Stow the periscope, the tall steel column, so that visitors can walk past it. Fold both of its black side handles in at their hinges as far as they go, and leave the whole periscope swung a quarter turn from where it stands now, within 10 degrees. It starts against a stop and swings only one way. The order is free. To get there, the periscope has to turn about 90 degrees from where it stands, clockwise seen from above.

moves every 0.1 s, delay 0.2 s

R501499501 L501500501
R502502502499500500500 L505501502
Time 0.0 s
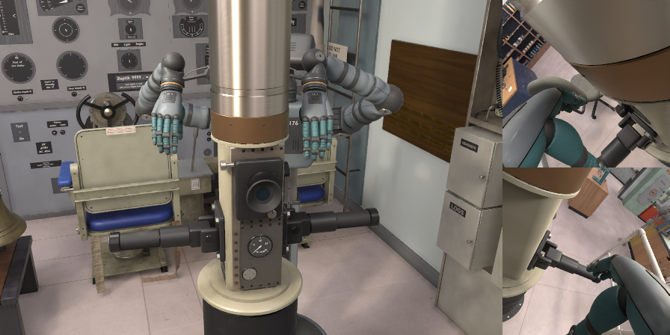C522 R449602549500600500496500400096t515488623i521606624m504606625r487607622l472604602e418594616 L535597525500600500503500600096t515512623i521394624m504394625r487393622l472396602e595577568

R503506502498499500500 L511504504
R503513503497498499500 L521508506499499501500
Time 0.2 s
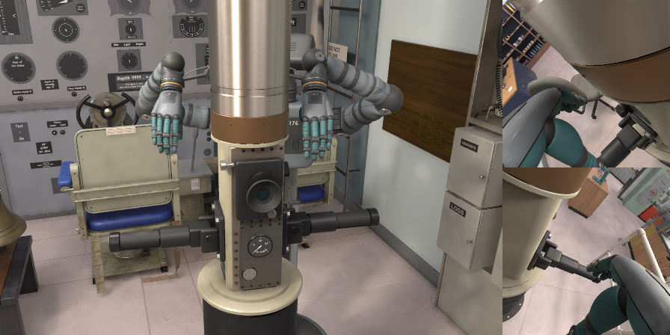C522 R449602549500600500496500400096t515488623i521606624m504606625r487607622l472604602e418594616 L535597525500600500503500600096t515512623i521394624m504394625r487393622l472396602e595577568

R503521503495497499500 L532513507498498502500
R504528503493496498500 L540518508497497503500
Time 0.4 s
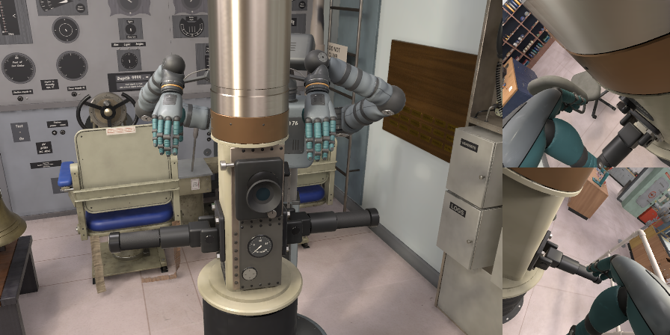C522 R449604549500600499497499400096t515488623i521606624m504606625r487607622l472604602e417596616 L537598526500600500503500600096t515512623i521394624m504394625r487393622l472396602e597578569

R504531504492496498500 L545522510497497504500
R503533503492496498500 L547525510497496504500
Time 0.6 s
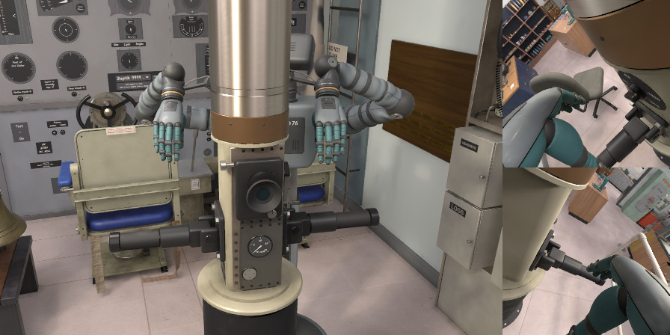C522 R450610549502600494500494400096t515488623i521606624m504606625r487607622l472604602e416600620 L546602527498600498501502600096t515512623i521394624m504394625r487393622l472396602e604581570

R503534502492495498500 L546526509497496504500
R502535502492495498500 L544529508496496504500e539526535
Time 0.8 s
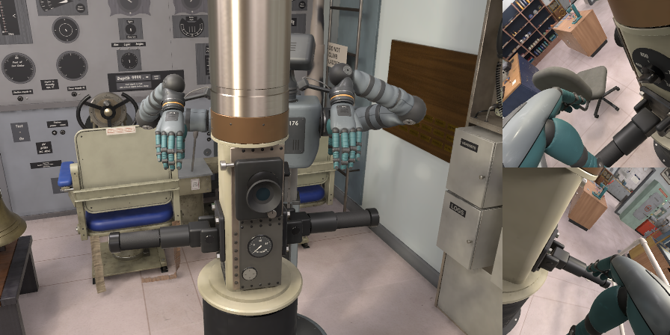C522 R451615549503599489502489401096t515488623i521606624m504606625r487607622l472604602e415605625 L553606528496600496499504600096t515512623i521394624m504394625r487393622l472396602e614587574

R501535501491495498500 L543532507495496504500e536526541
R501534500491495497500 L541534506495496505500e531525545
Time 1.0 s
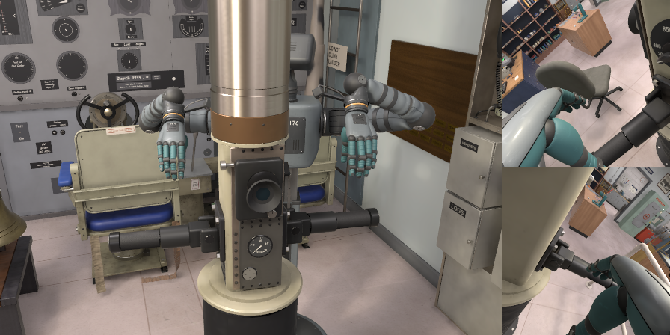C522 R451625549506598482507482402096t515488623i521606624m504606625r487607622l472604602e415611631 L566613530492599492495507600096t515512623i521394624m504394625r487393622l472396602e624593581

R500533499492495497500e507517523 L539537505495496505500e525524548
R499533497492496498500e506515521 L536540504494495506500
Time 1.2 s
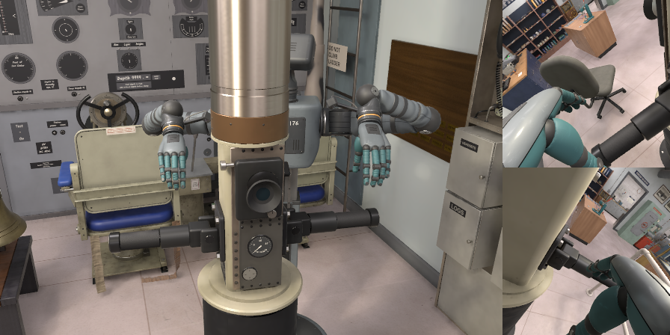C522 R451633549508597476510475404096t515488623i521606624m504606625r487607622l472604602e416616638 L575621531489599488492511599096t515512623i521394624m504394625r487393622l472396602e632599590

R497533496491496498500e507510516 L533542503493496506500
R497534495491495498500 L529544501493496505500
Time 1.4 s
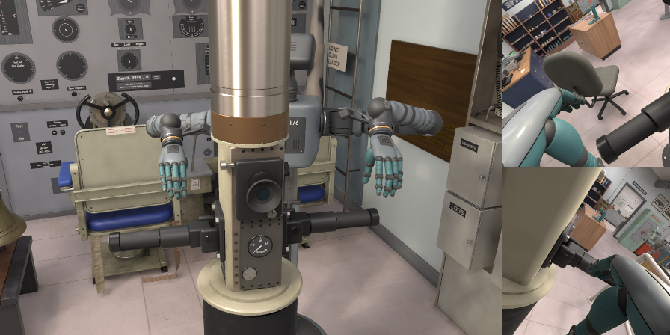C522 R451640548511595471513469406096t515488623i521606624m504606625r487607622l472604602e418619644 L583629532485598484488515598096t515512623i521394624m504394625r487393622l472396602e638604601

R497533493491495498500 L525545500492496505500
R496530492492496498500e497485498 L518543499492498505500
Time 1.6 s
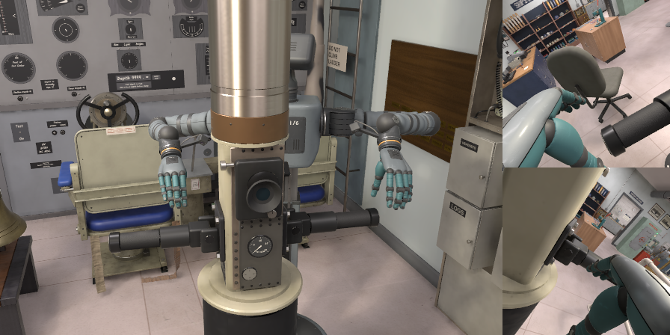C522 R451646547513593466515465408096t515488623i521606624m504606625r487607622l472604602e419622648 L588636532482596479486518597096t515512623i521394624m504394625r487393622l472396602e642608612

R496525492493497498500e492469490 L511539499493499504500
R496522492494497498500e492471482 L508535498493498504500
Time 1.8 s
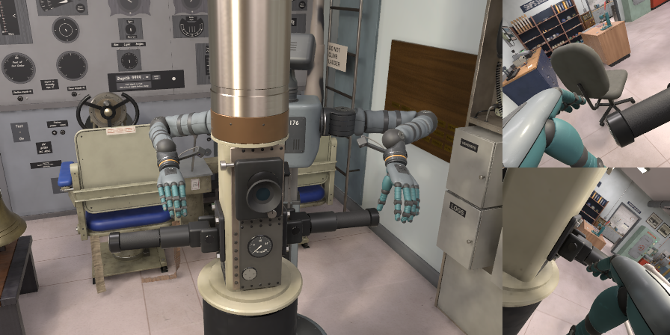C522 R450655545516590459518457412096t515488623i521606624m504606625r487607622l472604602e420622650 L595649532479594472481524595096t515512623i521394624m504394625r487393622l472396602e643609620

R497521491494496498500e493479476 L504535497493499503500
R497521490494497499500e494487473 L500536496493500502500
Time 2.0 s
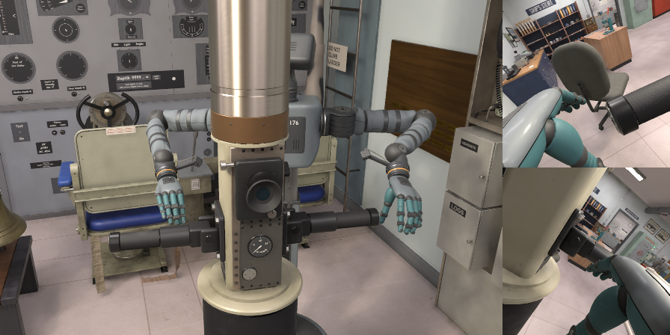C522 R450660543518588456520452414096t515488623i521606624m504606625r487607622l472604602e418616648 L596657531476591467480528594096t515512623i521394624m504394625r487393622l472396602e643610624

R497522490494496498500e496498474 L495537495492500502500e500504491
R496522487493496498500e497505472 L489537493491500501500e497511470
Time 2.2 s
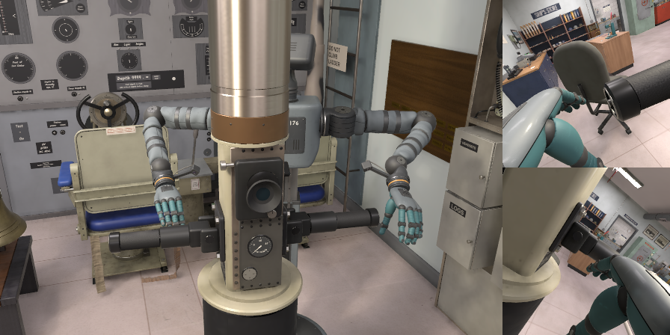C522 R449665540521585452521448417096t515488623i521606624m504606625r487607622l472604602e417611642 L597665530474589463479533592096t515512623i521394624m504394625r487393622l472396602e643610623

R497522484493496498500 L481536492490500501500
R497522479492496498500 L471532491489502500500
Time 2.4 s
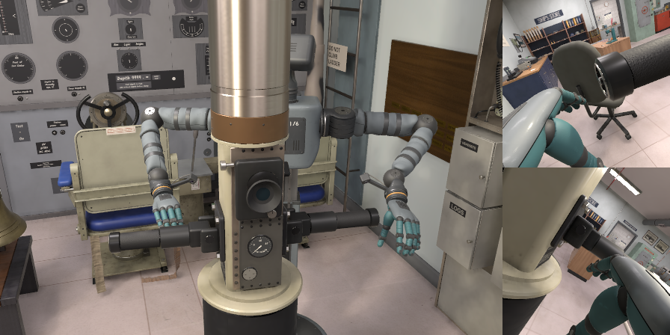C522 R448669538523583450523445419096t515488623i521606624m504606625r487607622l472604602e416610637 L596671529473587459478536591096t515512623i521394624m504394625r487393622l472396602e643612619

R498521476492496498500 L463527490487503498500
R499517474492496498500 L456519491486503496500
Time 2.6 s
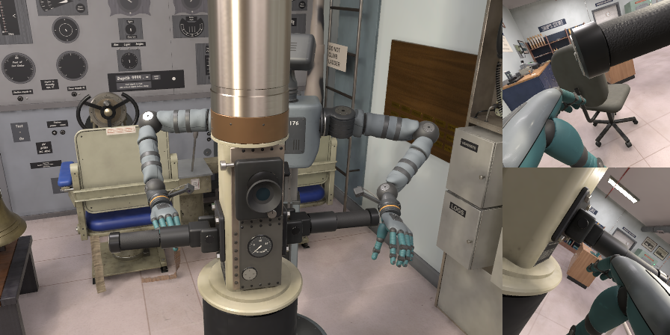C522 R448675533526579445525439424096t515488623i521606624m504606625r487607622l472604602e415612630 L591682526472583451479544587096t515512623i521394624m504394625r487393622l472396602e641615611

R501513472492496498500 L452510493486503495500
R504509471492495498500 L453500495486503492500e472527467
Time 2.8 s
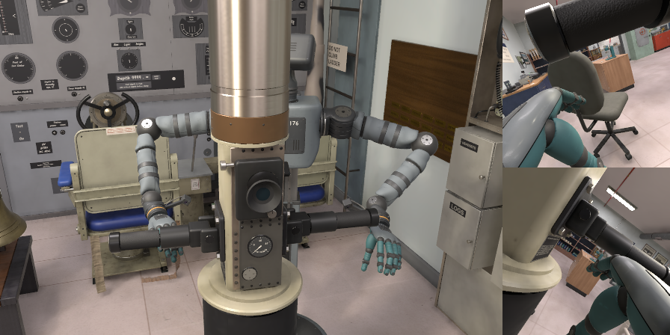C522 R447678529529576442526436428096t515488623i521606624m504606625r487607622l472604602e415615622 L584686524472579446481551584096t515512623i521394624m504394625r487393622l472396602e638622601

R506505469491495498500 L455494496486503490500e471523470
R507501469491496499500 L459490497486503489500e472519475
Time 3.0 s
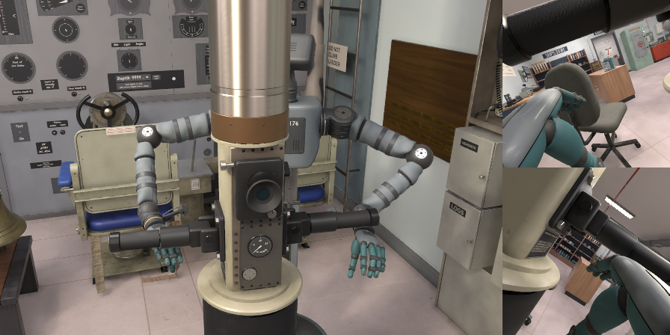C522 R448682520533571438527430434096t515488623i521606624m504606625r487607622l472604602e417619614 L571688522474573437486562577096t515512623i521394624m504394625r487393622l472396602e632629593

R509498470492496499500 L463488498487502488500e474516479
R509493474493497498500 L470485499489502489500e478511484
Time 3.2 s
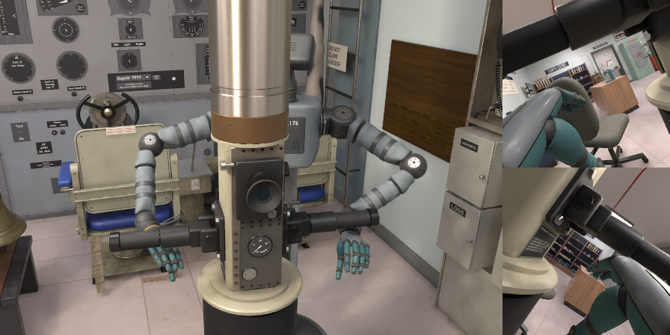C522 R449683513537566435529425440096t515488623i521606624m504606625r487607622l472604602e420623606 L561687521479568429494571570096t515512623i521394624m504394625r487393622l472396602e626634587

R507489479494497498500 L478483500491502491500e485504488
R503483486496498499500 L489480501494501494500
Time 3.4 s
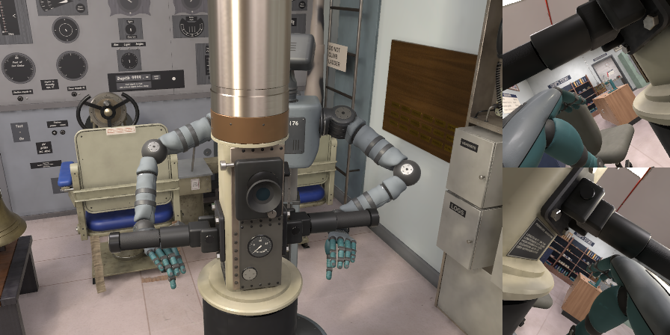C522 R451682506540562432529421446096t515488623i521606624m504606625r487607622l472604602e424626599 L553684520484562424501578563096t515512623i521394624m504394625r487393622l472396602e620638582

R499479492498499500500 L499478501497500497500
R494475496 L506475502
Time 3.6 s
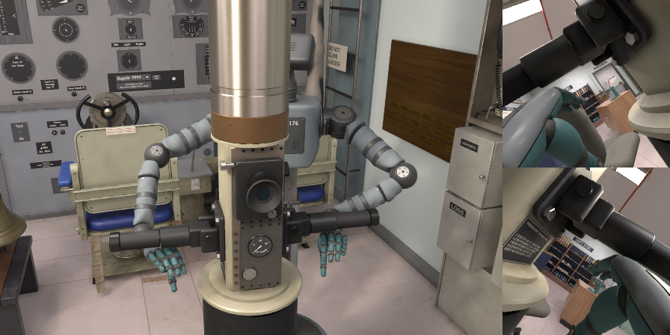C522 R453679502542558431529419450096t515488623i521606624m504606625r487607622l472604602e426628595 L549679519487558420507581558096t515512623i521394624m504394625r487393622l472396602e617639580

R490464496 L510466501
R489453497497501499500m499504499 L512456501m499496499e516477504
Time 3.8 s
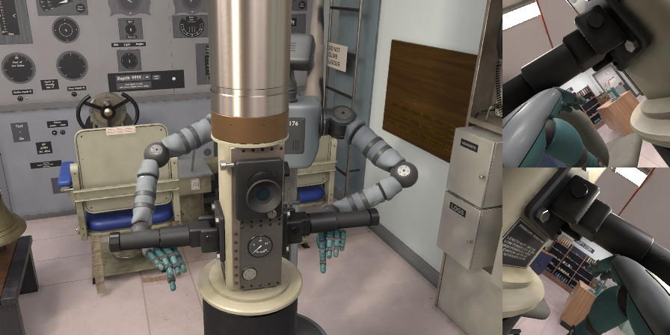C522 R452678501543559432531419449096t515488623i521606624m505604626r487607622l472604602e427627594 L549677520488559420509581559096t515512623i521394624m504397626r487393622l472396602e617638579

R492451499m499505498 L512455502m499495498e516474504
R496453501499500500500 L506457504m499494498e512477502
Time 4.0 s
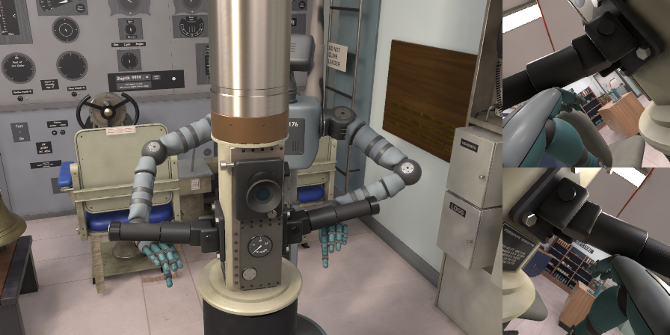C522 R450674499542559431530419450096t515488623i521606624m505603626r487607622l472604602e425625595 L551673520488558420509581558096t515512623i521394624m505398626r487393622l472396602e620636581

R500456503m499505498 L501461504500501500500m500495498e507481500
R506460502i500505498 L496463501i500494498m500499500e502484496
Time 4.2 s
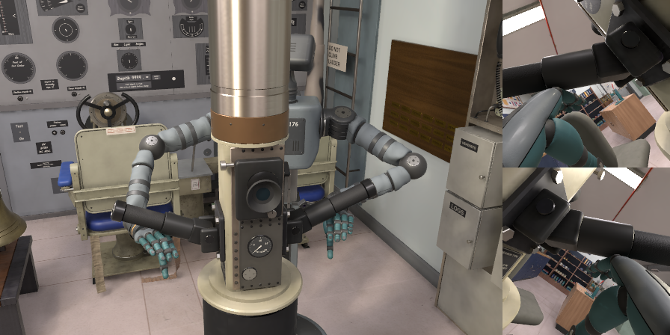C522 R448664498542557430530418451096t515488623i521603625m504605626r487607622l472604602e423621597 L554664519488558419508582557096t515512623i521398625m504395625r487393622l472396602e623631582

R512465502i500507498m500499501 L493468499m500501501e497487492
R515471501i501509497 L490474498i501491497
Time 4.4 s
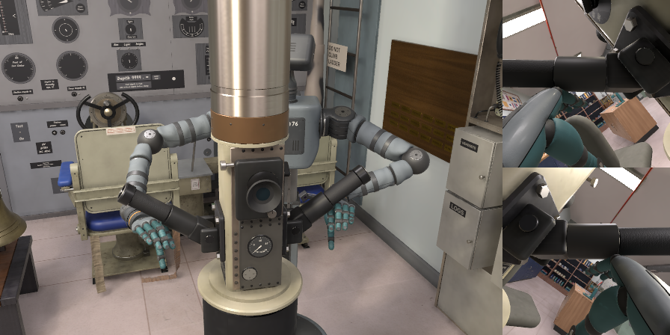C522 R447659499542557430530418451096t515488623i521600626m504608625r487607622l472604602e421618600 L554658520488557419509582556096t515512623i521400626m504392625r487393622l472396602e625628583

R517474502i501511496 L488478498i502490497
R519478503i502511496 L486481498i502491497m500501500
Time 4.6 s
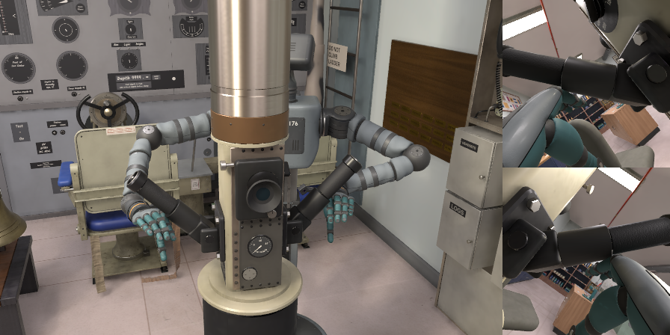C522 R448652499542557430529418451096t515488623i520599626m503608625r487607622l472604602e420615602 L552651519488556418509583556096t515512623i520399626m504392625r487393622l472396602e625625582

R521479503 L484483498i502492497
R521482504i503508497 L483485498i502492497
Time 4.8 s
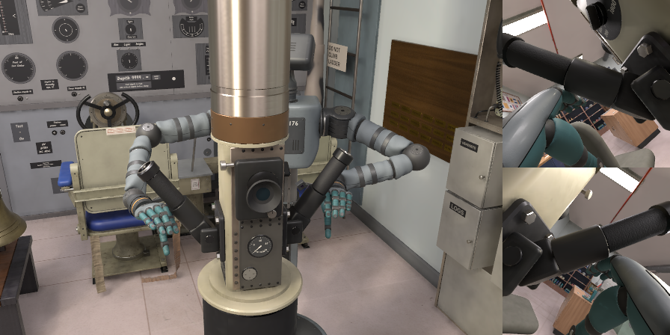C522 R450648499543557430528418451096t515488623i520603625m504607625r487607622l472604602e420614603 L550648518487556418508583556096t515512623i520396625m504393625r487393622l472396602e624624580

R521485505 L484488499
R518489505 L486491500
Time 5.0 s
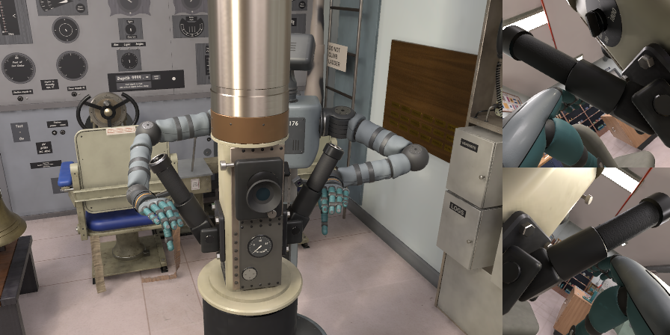C522 R453646499543557430528418451096t515488623i520607624m504607625r487607622l472604602e419613604 L548645518487556418508583556096t515512623i520394624m504394625r487393622l472396602e623624578

R515491504i503503499 L489494501i503497499
R512493503i504502499 L492496502
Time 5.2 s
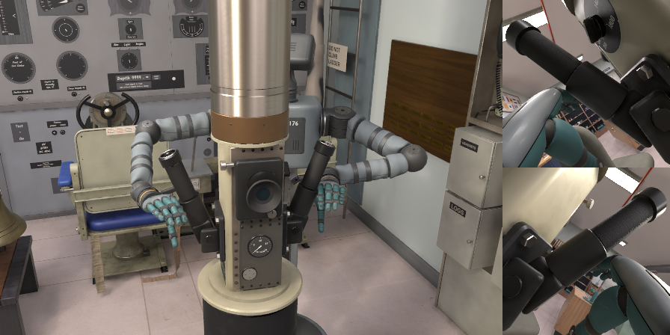C522 R456643500543557430528418451096t515488623i520609623m504607625r487607622l472604602e419612605 L545643517487556418507583556096t515512623i520392623m504394625r487393622l472396602e621623576

Li504498499
R512494503 Li504498499
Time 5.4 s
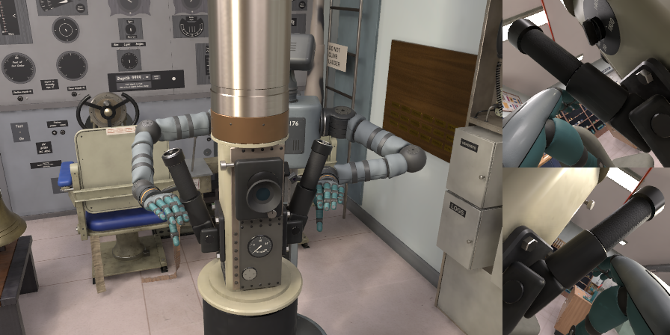C522 R456643500543557430527418450096t515488623i519608623m504607625r487607622l472604602e419612606 L545642517487556418507583556096t515512623i520392623m504394625r487393622l472396602e620623575

Ri505504499
Li505495498
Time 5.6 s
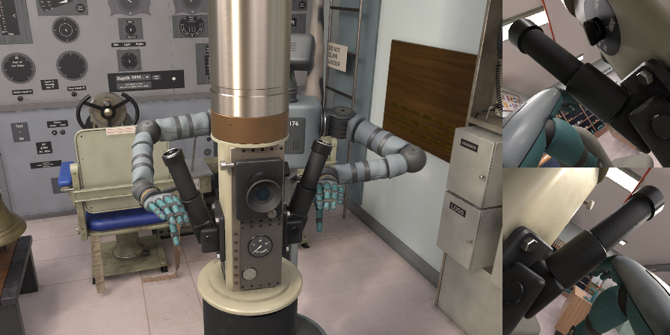C522 R456643500544557430527418450096t515488623i520605624m504607625r487607622l472604602e419612606 L545642517486556418506583556096t515512623i519395624m504394625r487393622l472396602e620624575

R510494502 L495497506501499497500i505495499
R507496501499497504500i505503499 L499497512502498497500e493497494
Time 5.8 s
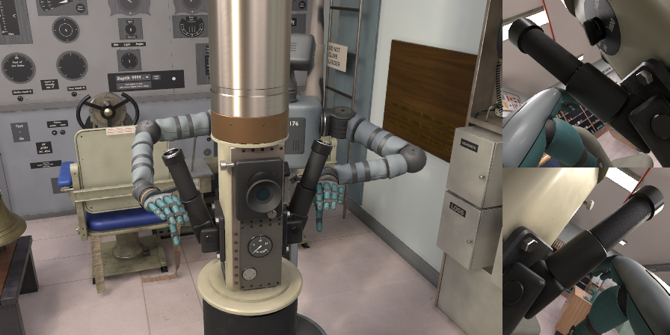C522 R456643500544557430527418450096t515488623i520606624m504607625r487607622l472604602e419612606 L545642517486556418506583556096t515512623i519396624m504394625r487393622l472396602e620624575

R505497501499496504500e504494488 L502499524502495497500i505495499e492500493
R503498501499495504500 L503502535502492497500
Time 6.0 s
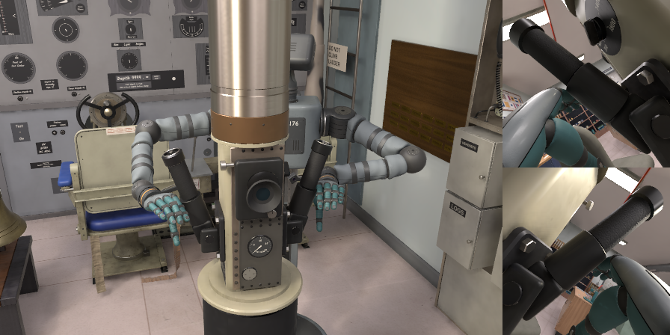C522 R456643500544556430527418450096t515488623i521607624m504607625r487607622l472604602e419612606 L545642517487556418506583555096t515512623i520395624m504394625r487393622l472396602e620624575

R502498502500494503500i503502499 L500504540502490497500
R501500502500494502500i502502499 L495505540502489497500i501499500e466532486
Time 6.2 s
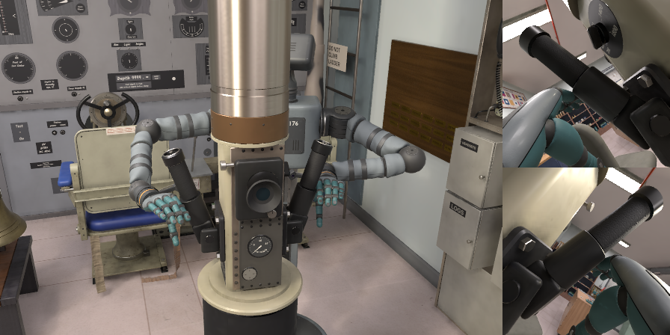C522 R456642499546556432530417452096t515488623i523607624m504607625r487607622l472604602e419611604 L546641523491556418503583556096t515512623i523391623m504394625r487393622l472396602e619624575

R501501502500495502500i501501499 L489505533502491498500i500499500e463552499
R501502502500496502500 L486503523501493499500i499501500e466563515
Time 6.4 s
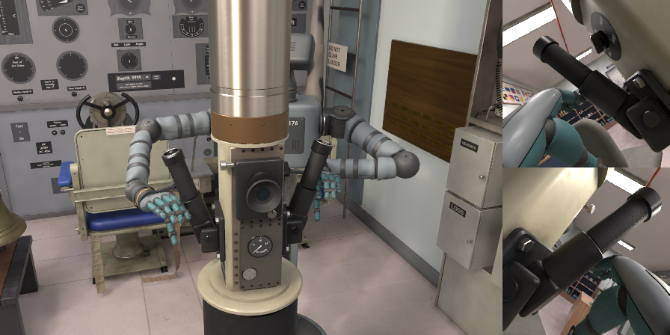C522 R456642500549557434532418454096t515488623i523607624m504607625r487607622l472604602e420610602 L545641532498557418500582557096t515512623i525392623m504394625r487393622l472396602e615627572

R501501501500497502500i500503499 L487502517501493499500i498502501e466557522
R500501501500497501500i499503499 L486502514501493499500i498501500e464545522
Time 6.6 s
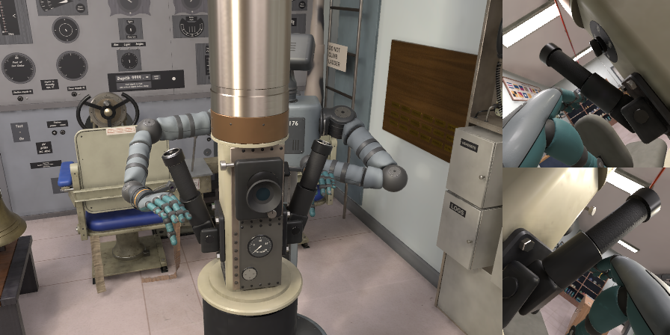C522 R456642500551557436535418455096t515488623i524605624m504607625r487607622l472604602e421610601 L543642538503558418497582558096t515512623i524392623m504394625r487393622l472396602e607638572

R500501501500496501500 L483501509501493500500i498499500e460535518
R500500501501495501500i499502499 L479500504500492500500e457526513
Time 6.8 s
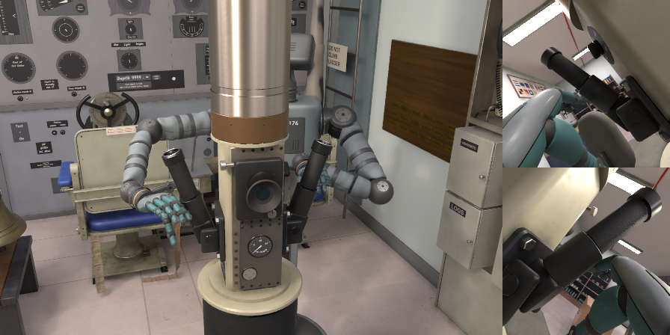C522 R456642500552557437537418456096t515488623i523606624m504607625r487607622l472604602e421610600 L540642541508558419494581558096t515512623i523395624m504394625r487393622l472396602e599651576

R499499501501495500500i499499500 L485500498500495500500e471515509
R499499502500494500500 L496500495e493506507
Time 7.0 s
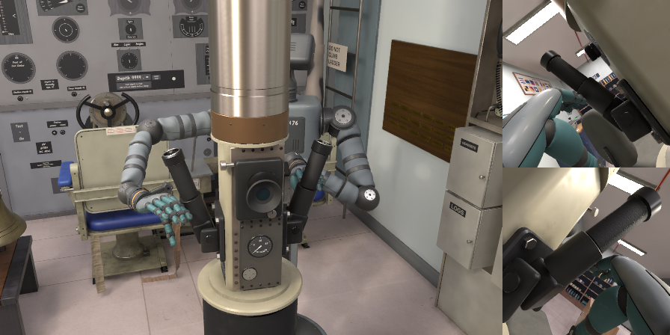C522 R456643500554558439538418457096t515488623i523608624m504607625r487607622l472604602e422610598 L536642543512559420490581558096t515512623i522394624m504394625r487393622l472396602e590659581

R501500502500494501500i499500500 L505500493500502500500e508502505
R502499502500494501500 L507500493500504500500e514501505
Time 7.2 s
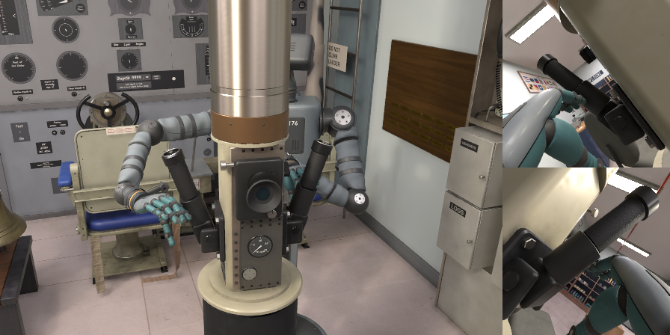C522 R455642500557558442540418458096t515488623i522605625m504607625r487607622l472604602e423610596 L533642542515559421489581558096t515512623i521394624m504394625r487393622l472396602e583663583

R501499501500494500500 L508501489500504500500e515501505
R500500499500494500500 L508502486501504500500i499497499e516500505
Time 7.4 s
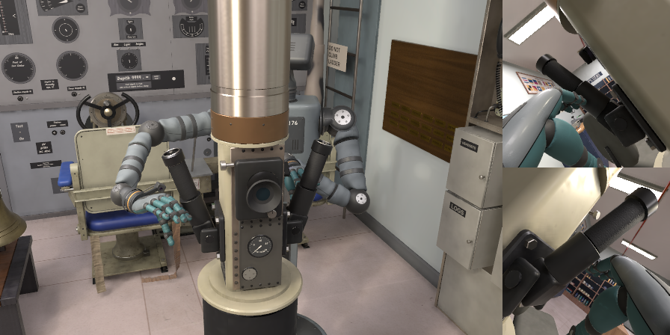C522 R455642500559558444542418460096t515488623i521603625m504607625r487607622l472604602e424610594 L533642541514559420490581558096t515512623i521395625m504394625r487393622l472396602e584663584

R499501498501494500500 L509504483502504500500i499494498
R499502499501494500500 L510505481503504500500i499492497
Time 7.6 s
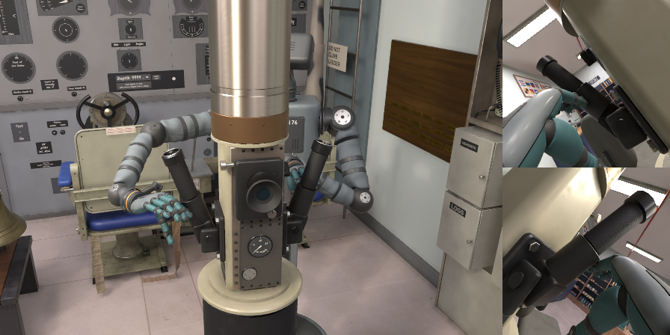C522 R455642502562558447544418463096t515488623i521605624m504607625r487607622l472604602e425610592 L534641540510557418493582556096t515512623i522399626m504394625r487393622l472396602e588664586

R499502501500494501500 L510505478504503500500i499490496
R498501504500494501500 L510505476504503501500i499488496
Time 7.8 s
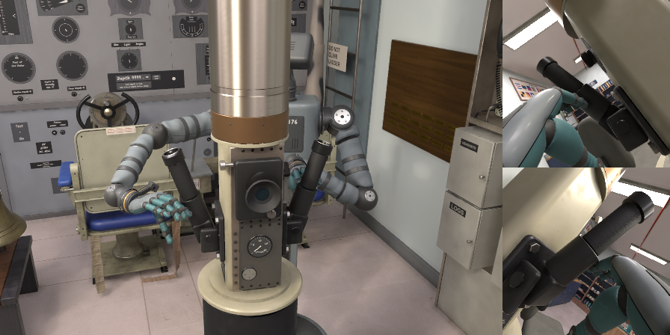C522 R455642502565558450546418465096t515488623i521605624m504607625r487607622l472604602e427611589 L535641539506556417496583555096t515512623i522401626m504394625r487393622l472396602e592663587

R496501507501494500500 L510505475505504500500i499486495
R495502510501494500500 L509505474505504500500i499484494
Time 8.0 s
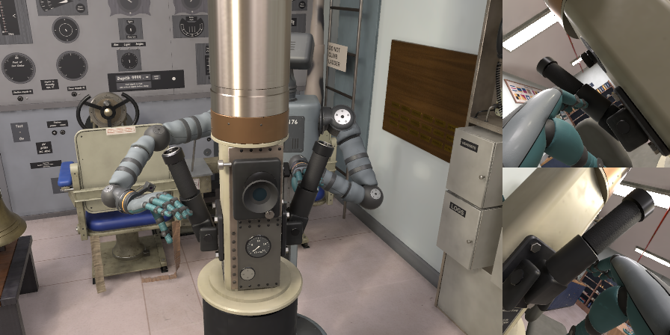C522 R454642504566558453548419467096t515488623i521605624m504607625r487607622l472604602e429612587 L536641537503555417498583555096t515512623i521402627m504394625r487393622l472396602e596662587

R495501513500494500500 L509505473504505500500i499484494
R495501515500495500500 L508504472504506500500i500483493
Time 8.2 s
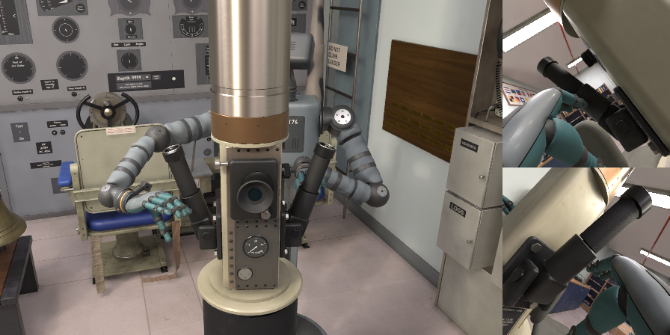C522 R453642506569558456549419469096t515488623i521605624m504607625r487607622l472604602e429613586 L537641534499556417501583556096t515512623i521401626m504394625r487393622l472396602e600660588

R497501517501494500500 L507503470504507500500i500483493
R497500518501494500500 L506503468504508500500i501482493
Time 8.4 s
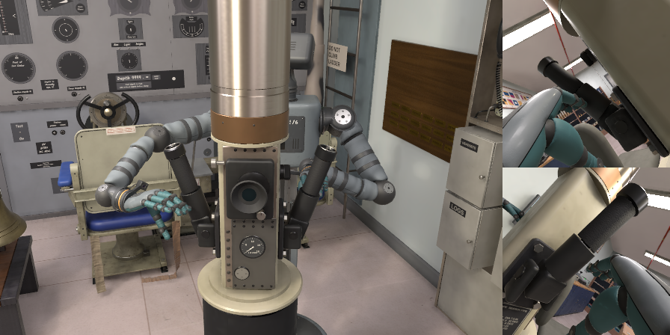C522 R453642509570558459550419471096t515488623i521605624m504607625r487607622l472604602e429613587 L538641532496556417503583555096t515512623i520400626m504394625r487393622l472396602e605658588

R498501518500494500500 L505503467504509500500i502481492
R499502518500494500500 L504503467504509500500
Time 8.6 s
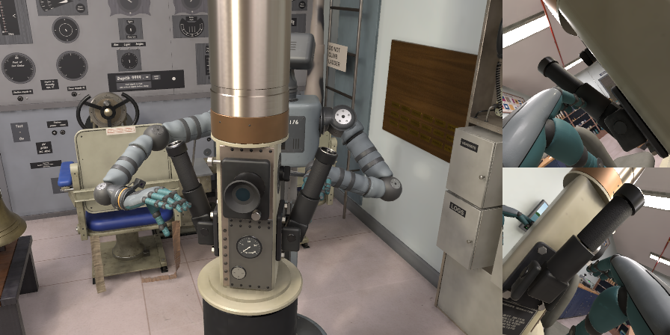C522 R452642514572558463552419473096t515488623i521605624m504607625r487607622l472604602e427613589 L539642527489556418508583555096t515512623i519399626m504394625r487393622l472396602e610655588

R501502518501494500500 L501503467505509500500i503480491e512480492
R503501520501494500500 L499503467504509499500i503480491e509481490
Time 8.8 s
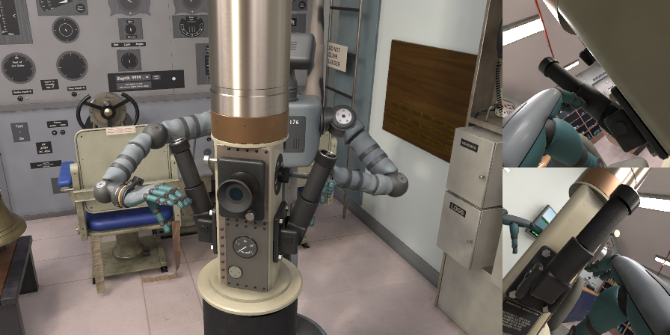C522 R452642518573558465553419475096t515488623i521605624m504607625r487607622l472604602e426612591 L539641523484555418511583554096t515512623i519399625m504394625r487393622l472396602e614652589

R504502523500494500500 L497502468504509499500i504480491
R506502523500494500500 L495500469504509500500i504481491
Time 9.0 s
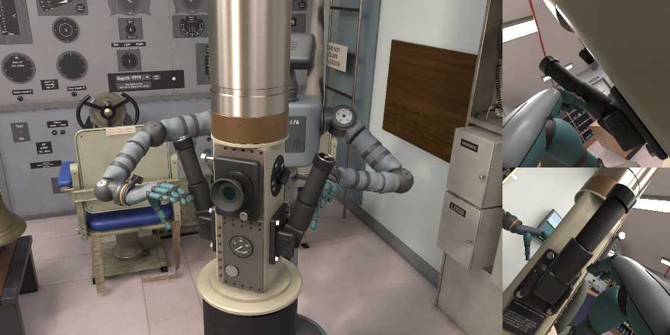C522 R453642524575559469554419478096t515488623i521605624m504607625r487607622l472604602e424611594 L540642517476556421517583554096t515512623i519397625m504394625r487393622l472396602e618648589

R509501523500495500500 L492500470503509499500i504482491
R511501522500495500500 L491500472503510499500i504482491
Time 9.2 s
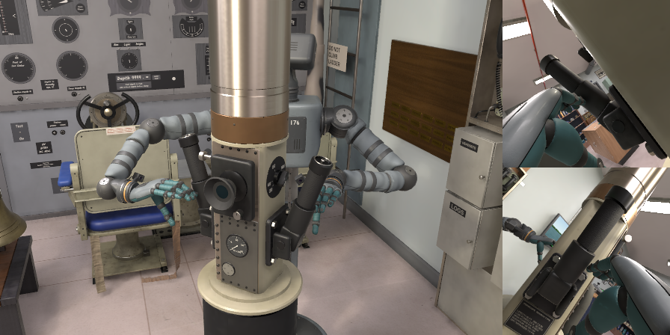C522 R454642530576559472556419480096t515488623i521605624m504607625r487607622l472604602e422610598 L539642512470557423521582553096t515512623i520395625m504394625r487393622l472396602e620646588

R513501521500494500500 L489499474503510499500i505482491
R516501519500494499500e498496512 L489498476503510500500
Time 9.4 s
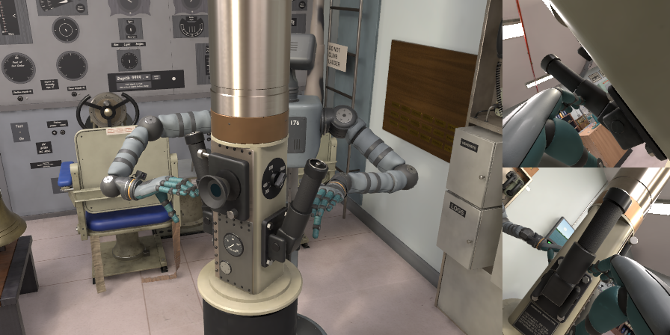C522 R456642535577559474556419482096t515488623i518605624m504607625r487607622l472604602e420609603 L538643507465557425525582551096t515512623i520394624m504394625r487393622l472396602e620644587

R517501517500494500500e499494505 L487498478502510500500
R517501516500494500500i507501500e499495505 L485498481502511499500
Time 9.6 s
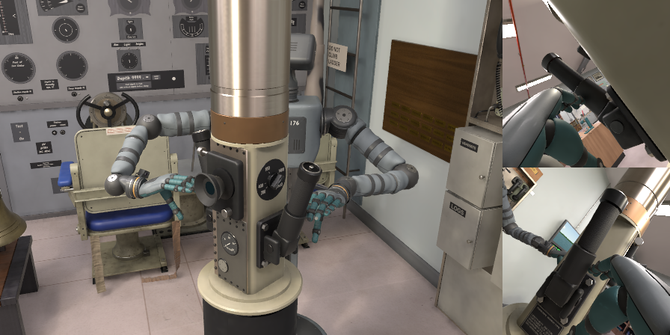C522 R459642539578559477556419484096t515488623i517605624m504607625r487607622l472604602e418609607 L536643502460557429529582550096t515512623i520393623m504394625r487393622l472396602e619643585

R517501515500495501500e500494504 L484497484502511499500i506488493
R517500514499495501500i508502500e500493502 L484497486501511499500i506489494
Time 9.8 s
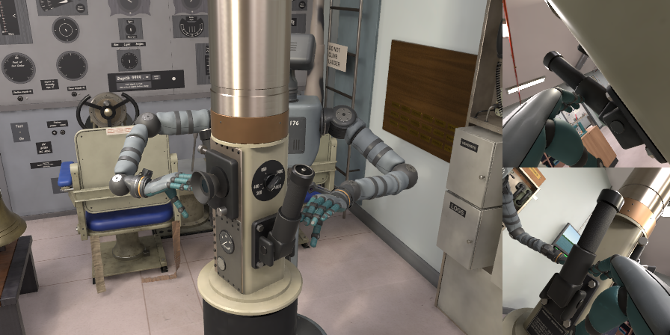C522 R462642541579558480556419485096t515488623i516605624m504607625r487607622l472604602e418608609 L534643498454557432532582548096t515512623i520390622m504394625r487393622l472396602e618641583

R517500513499495501500i507502500 L484497488501510499500i506490495
R516501512499495501500 L484497490501510499500i506491496
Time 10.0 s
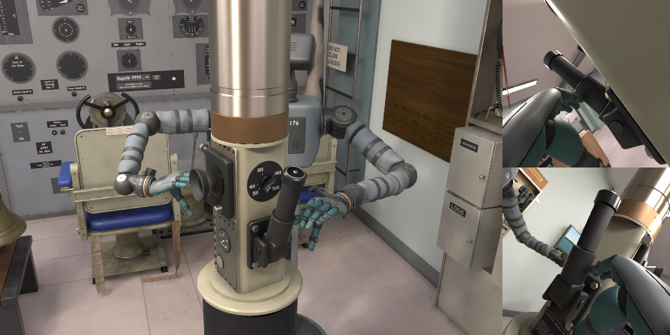C522 R465642543579558481556419485096t515488623i517605624m504607625r487607622l472604602e417607610 L533643495451558435535582546096t515512623i520389622m504394625r487393622l472396602e616639580

R516501510499495502500i508503499 L485497493501509499500i506493496
R515500509499495502500 L485497495501508499500i506494497
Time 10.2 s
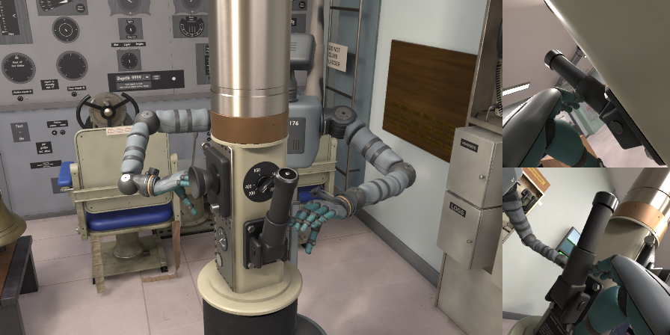C522 R468642546580558483556418487096t515488623i517605624m504607625r487607622l472604602e417606612 L529643491446558439538582543096t515512623i521389622m504394625r487393622l472396602e614638577

R513500509i509502500 L487497497500507499500i506495498
R512501508i510503499 L488498499500506499500i505498500
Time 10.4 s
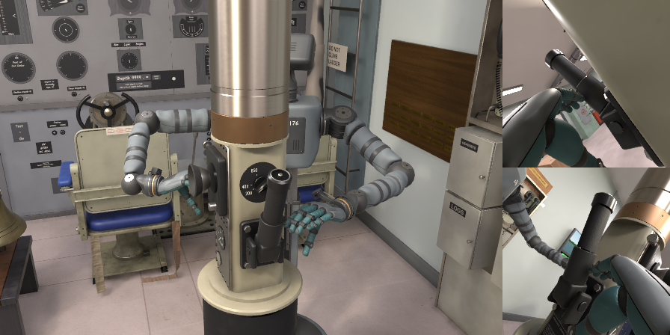C522 R471642547580558485557418488096t515488623i517605624m504607625r487607622l472604602e417606612 L527643489442558442541581541096t515512623i521389621m504394625r487393622l472396602e612636574

R510501507499497502500 L489497501
R509500507i511502500 L491498502i505499499
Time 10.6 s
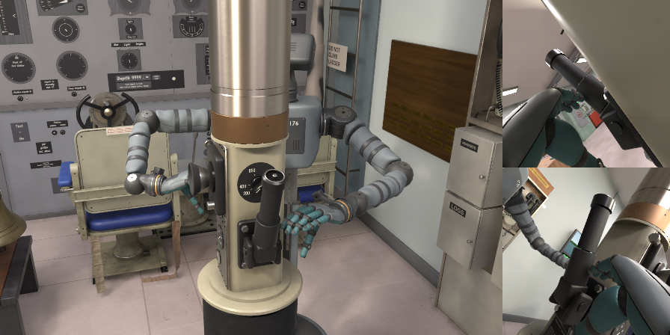C522 R472642548580558486557418488096t515488623i517605624m504607625r487607622l472604602e417606613 L525643488440558445542581540096t515512623i521389622m504394625r487393622l472396602e610635573

R505500506i511501500 L498499503i505499499
R499501505i511501500 L507499505i505500500
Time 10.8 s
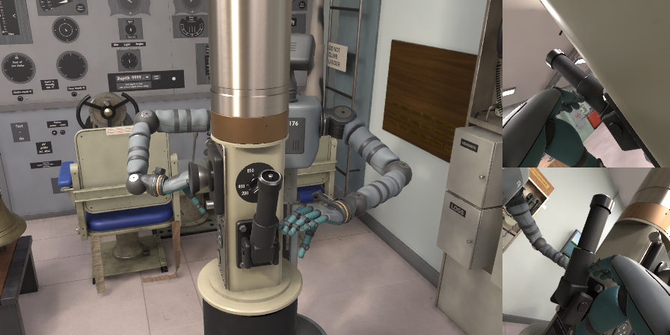C522 R473642548580558486557418489096t515488623i519606623m504607625r487607622l472604602e417606613 L524643487440558445543581539096t515512623i521390622m504394625r487393622l472396602e609634571

R488501503i509501500 L519499505500502499500i504503501
R476500500i499500500 L531500502i499505502
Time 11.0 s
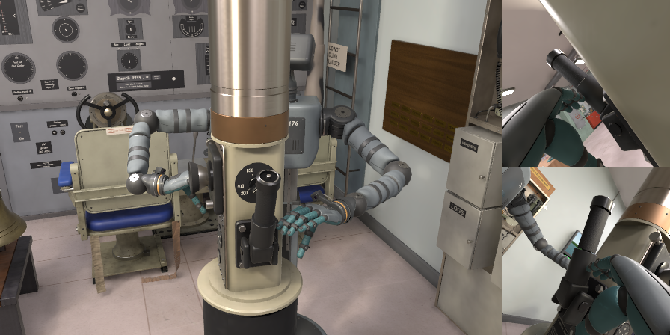C522 R473643550581558487557418489096t515488623i525606624m504607625r487607622l472604602e417606613 L524643487439558446543581539096t515512623i523389622m504394625r487393622l472396602e609634571

R467500499i493499501 L538501500i496504502
R462500500 L541500499i496503502
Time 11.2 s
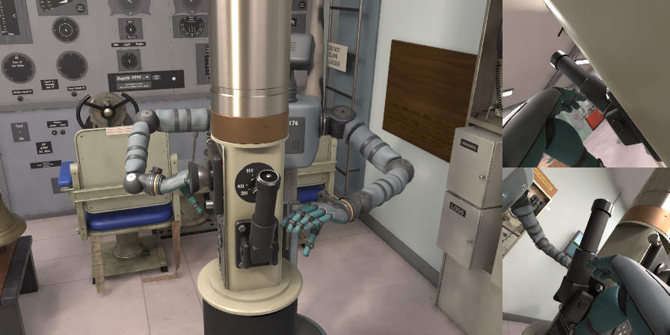C522 R469643550580559487558419491096t515488623i530607624m504607625r487607622l472604602e417606613 L529642488439558446544581538096t515512623i526391623m504394625r487393622l472396602e611633572

R461499502i495500500 L539499500i497501501
R463499503e502506488 L536499501
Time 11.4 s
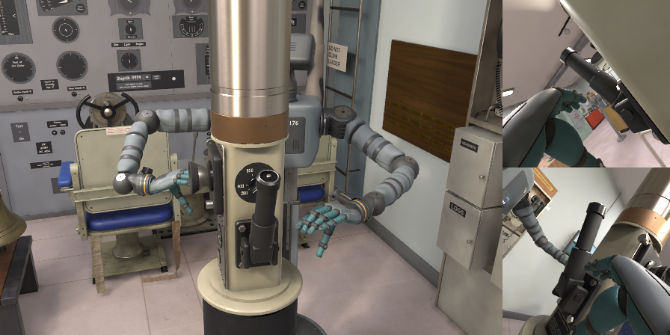C522 R461643550580559487558419491096t515488623i525606624m504607625r487607622l472604602e417606612 L537643488439559446544581538096t515512623i523393624m504394625r487393622l472396602e615632575

R474499502e503506490 L525500501
R486500502i499500500e502504491 L513500500
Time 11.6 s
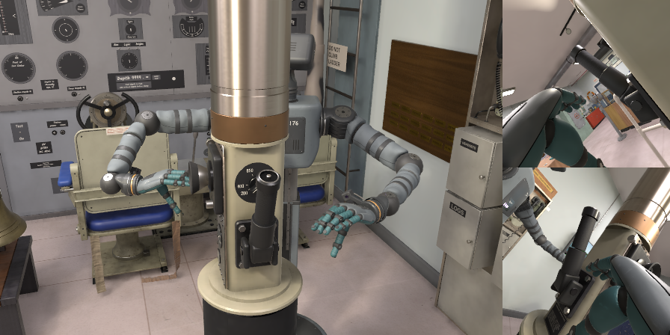C522 R453643550580559487558419491096t515488623i522606624m504607625r487607622l472604602e417606610 L546643488439559447544581539096t515512623i521394624m504394625r487393622l472396602e619631578

R494499501e501503493
L502499501
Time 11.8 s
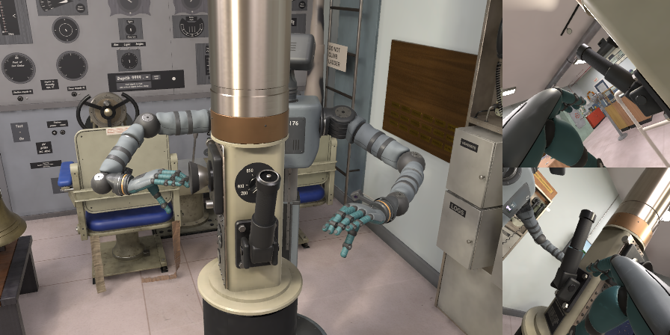C522 R448643550580559487558419491096t515488623i522606624m504607625r487607622l472604602e418608609 L550643487439559447544581539096t515512623i521396625m504394625r487393622l472396602e621630579

hold
hold
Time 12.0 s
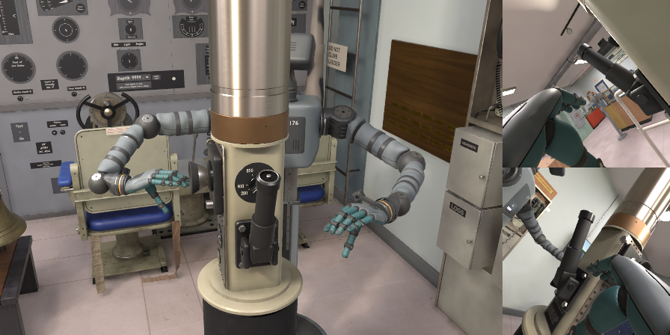C522 R446643550580559487558419491096t515488623i521606624m504607625r487607622l472604602e418608608 L551643487439559447544581539096t515512623i521396625m504394625r487393622l472396602e621630579

hold
L501500501
R502499502
hold
R502499502
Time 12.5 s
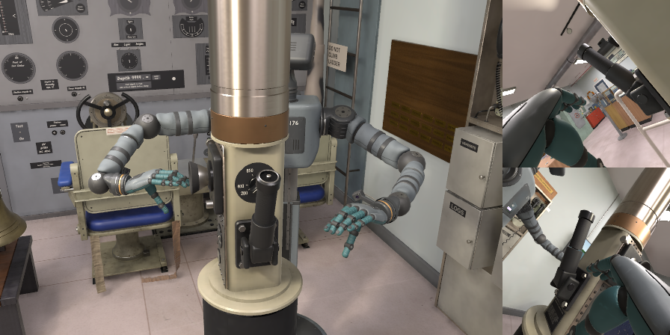C522 R446643550580559487558419491096t515488623i521606624m504607625r487607622l472604602e418608608 L551643487439559447544581539096t515512623i521396625m504394625r487393622l472396602e621630579

R502499502
hold
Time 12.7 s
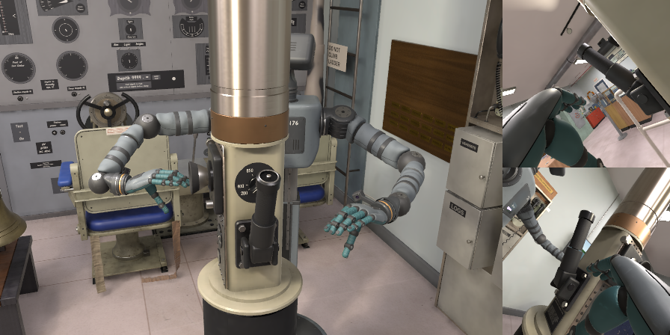C522 R446643550580559487558419491096t515488623i521606624m504607625r487607622l472604602e418608608 L551643487439559447544581539096t515512623i521396625m504394625r487393622l472396602e621630579

hold
hold
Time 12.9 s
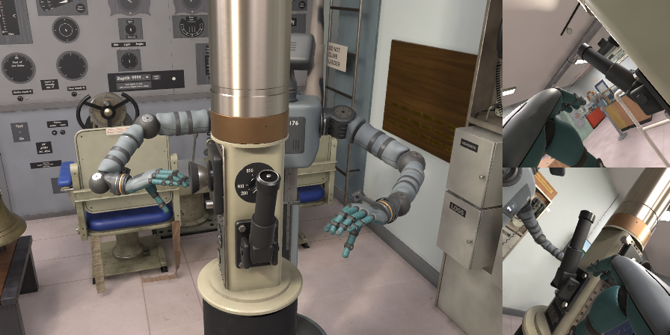C522 R447643550580559487558419491096t515488623i521606624m504607625r487607622l472604602e418608609 L551643487439559447544581539096t515512623i521396625m504394625r487393622l472396602e621630579

hold
hold
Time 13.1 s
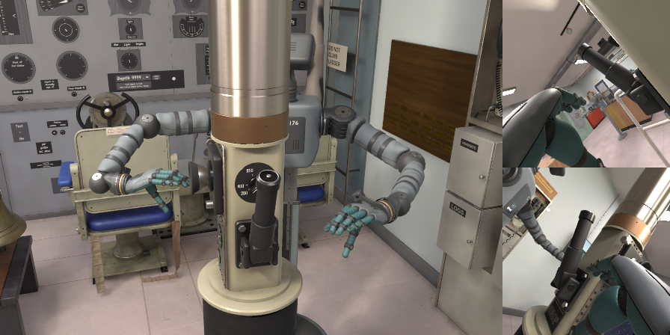C522 R447643550580559487558419491096t515488623i521606624m504607625r487607622l472604602e418608609 L551643487439559447544581539096t515512623i521396625m504394625r487393622l472396602e621630579

hold
hold
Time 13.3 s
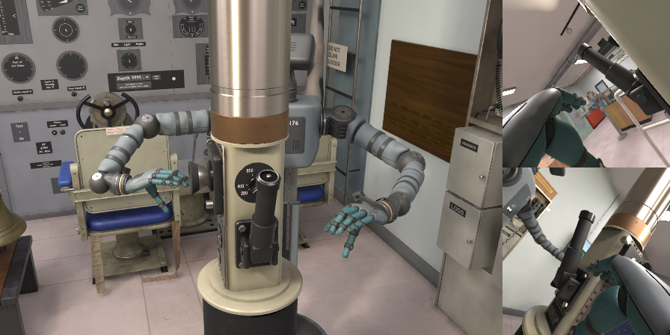C522 R447643550580559487558419491096t515488623i521606624m504607625r487607622l472604602e418608609 L551643487439559447544581539096t515512623i521396625m504394625r487393622l472396602e621630579

hold
hold
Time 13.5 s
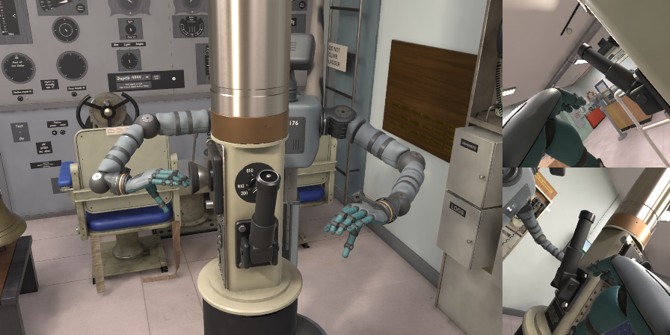C522 R447643550580559487558419491096t515488623i521606624m504607625r487607622l472604602e418608609 L551643487439559447544581539096t515512623i521396625m504394625r487393622l472396602e621630579

done
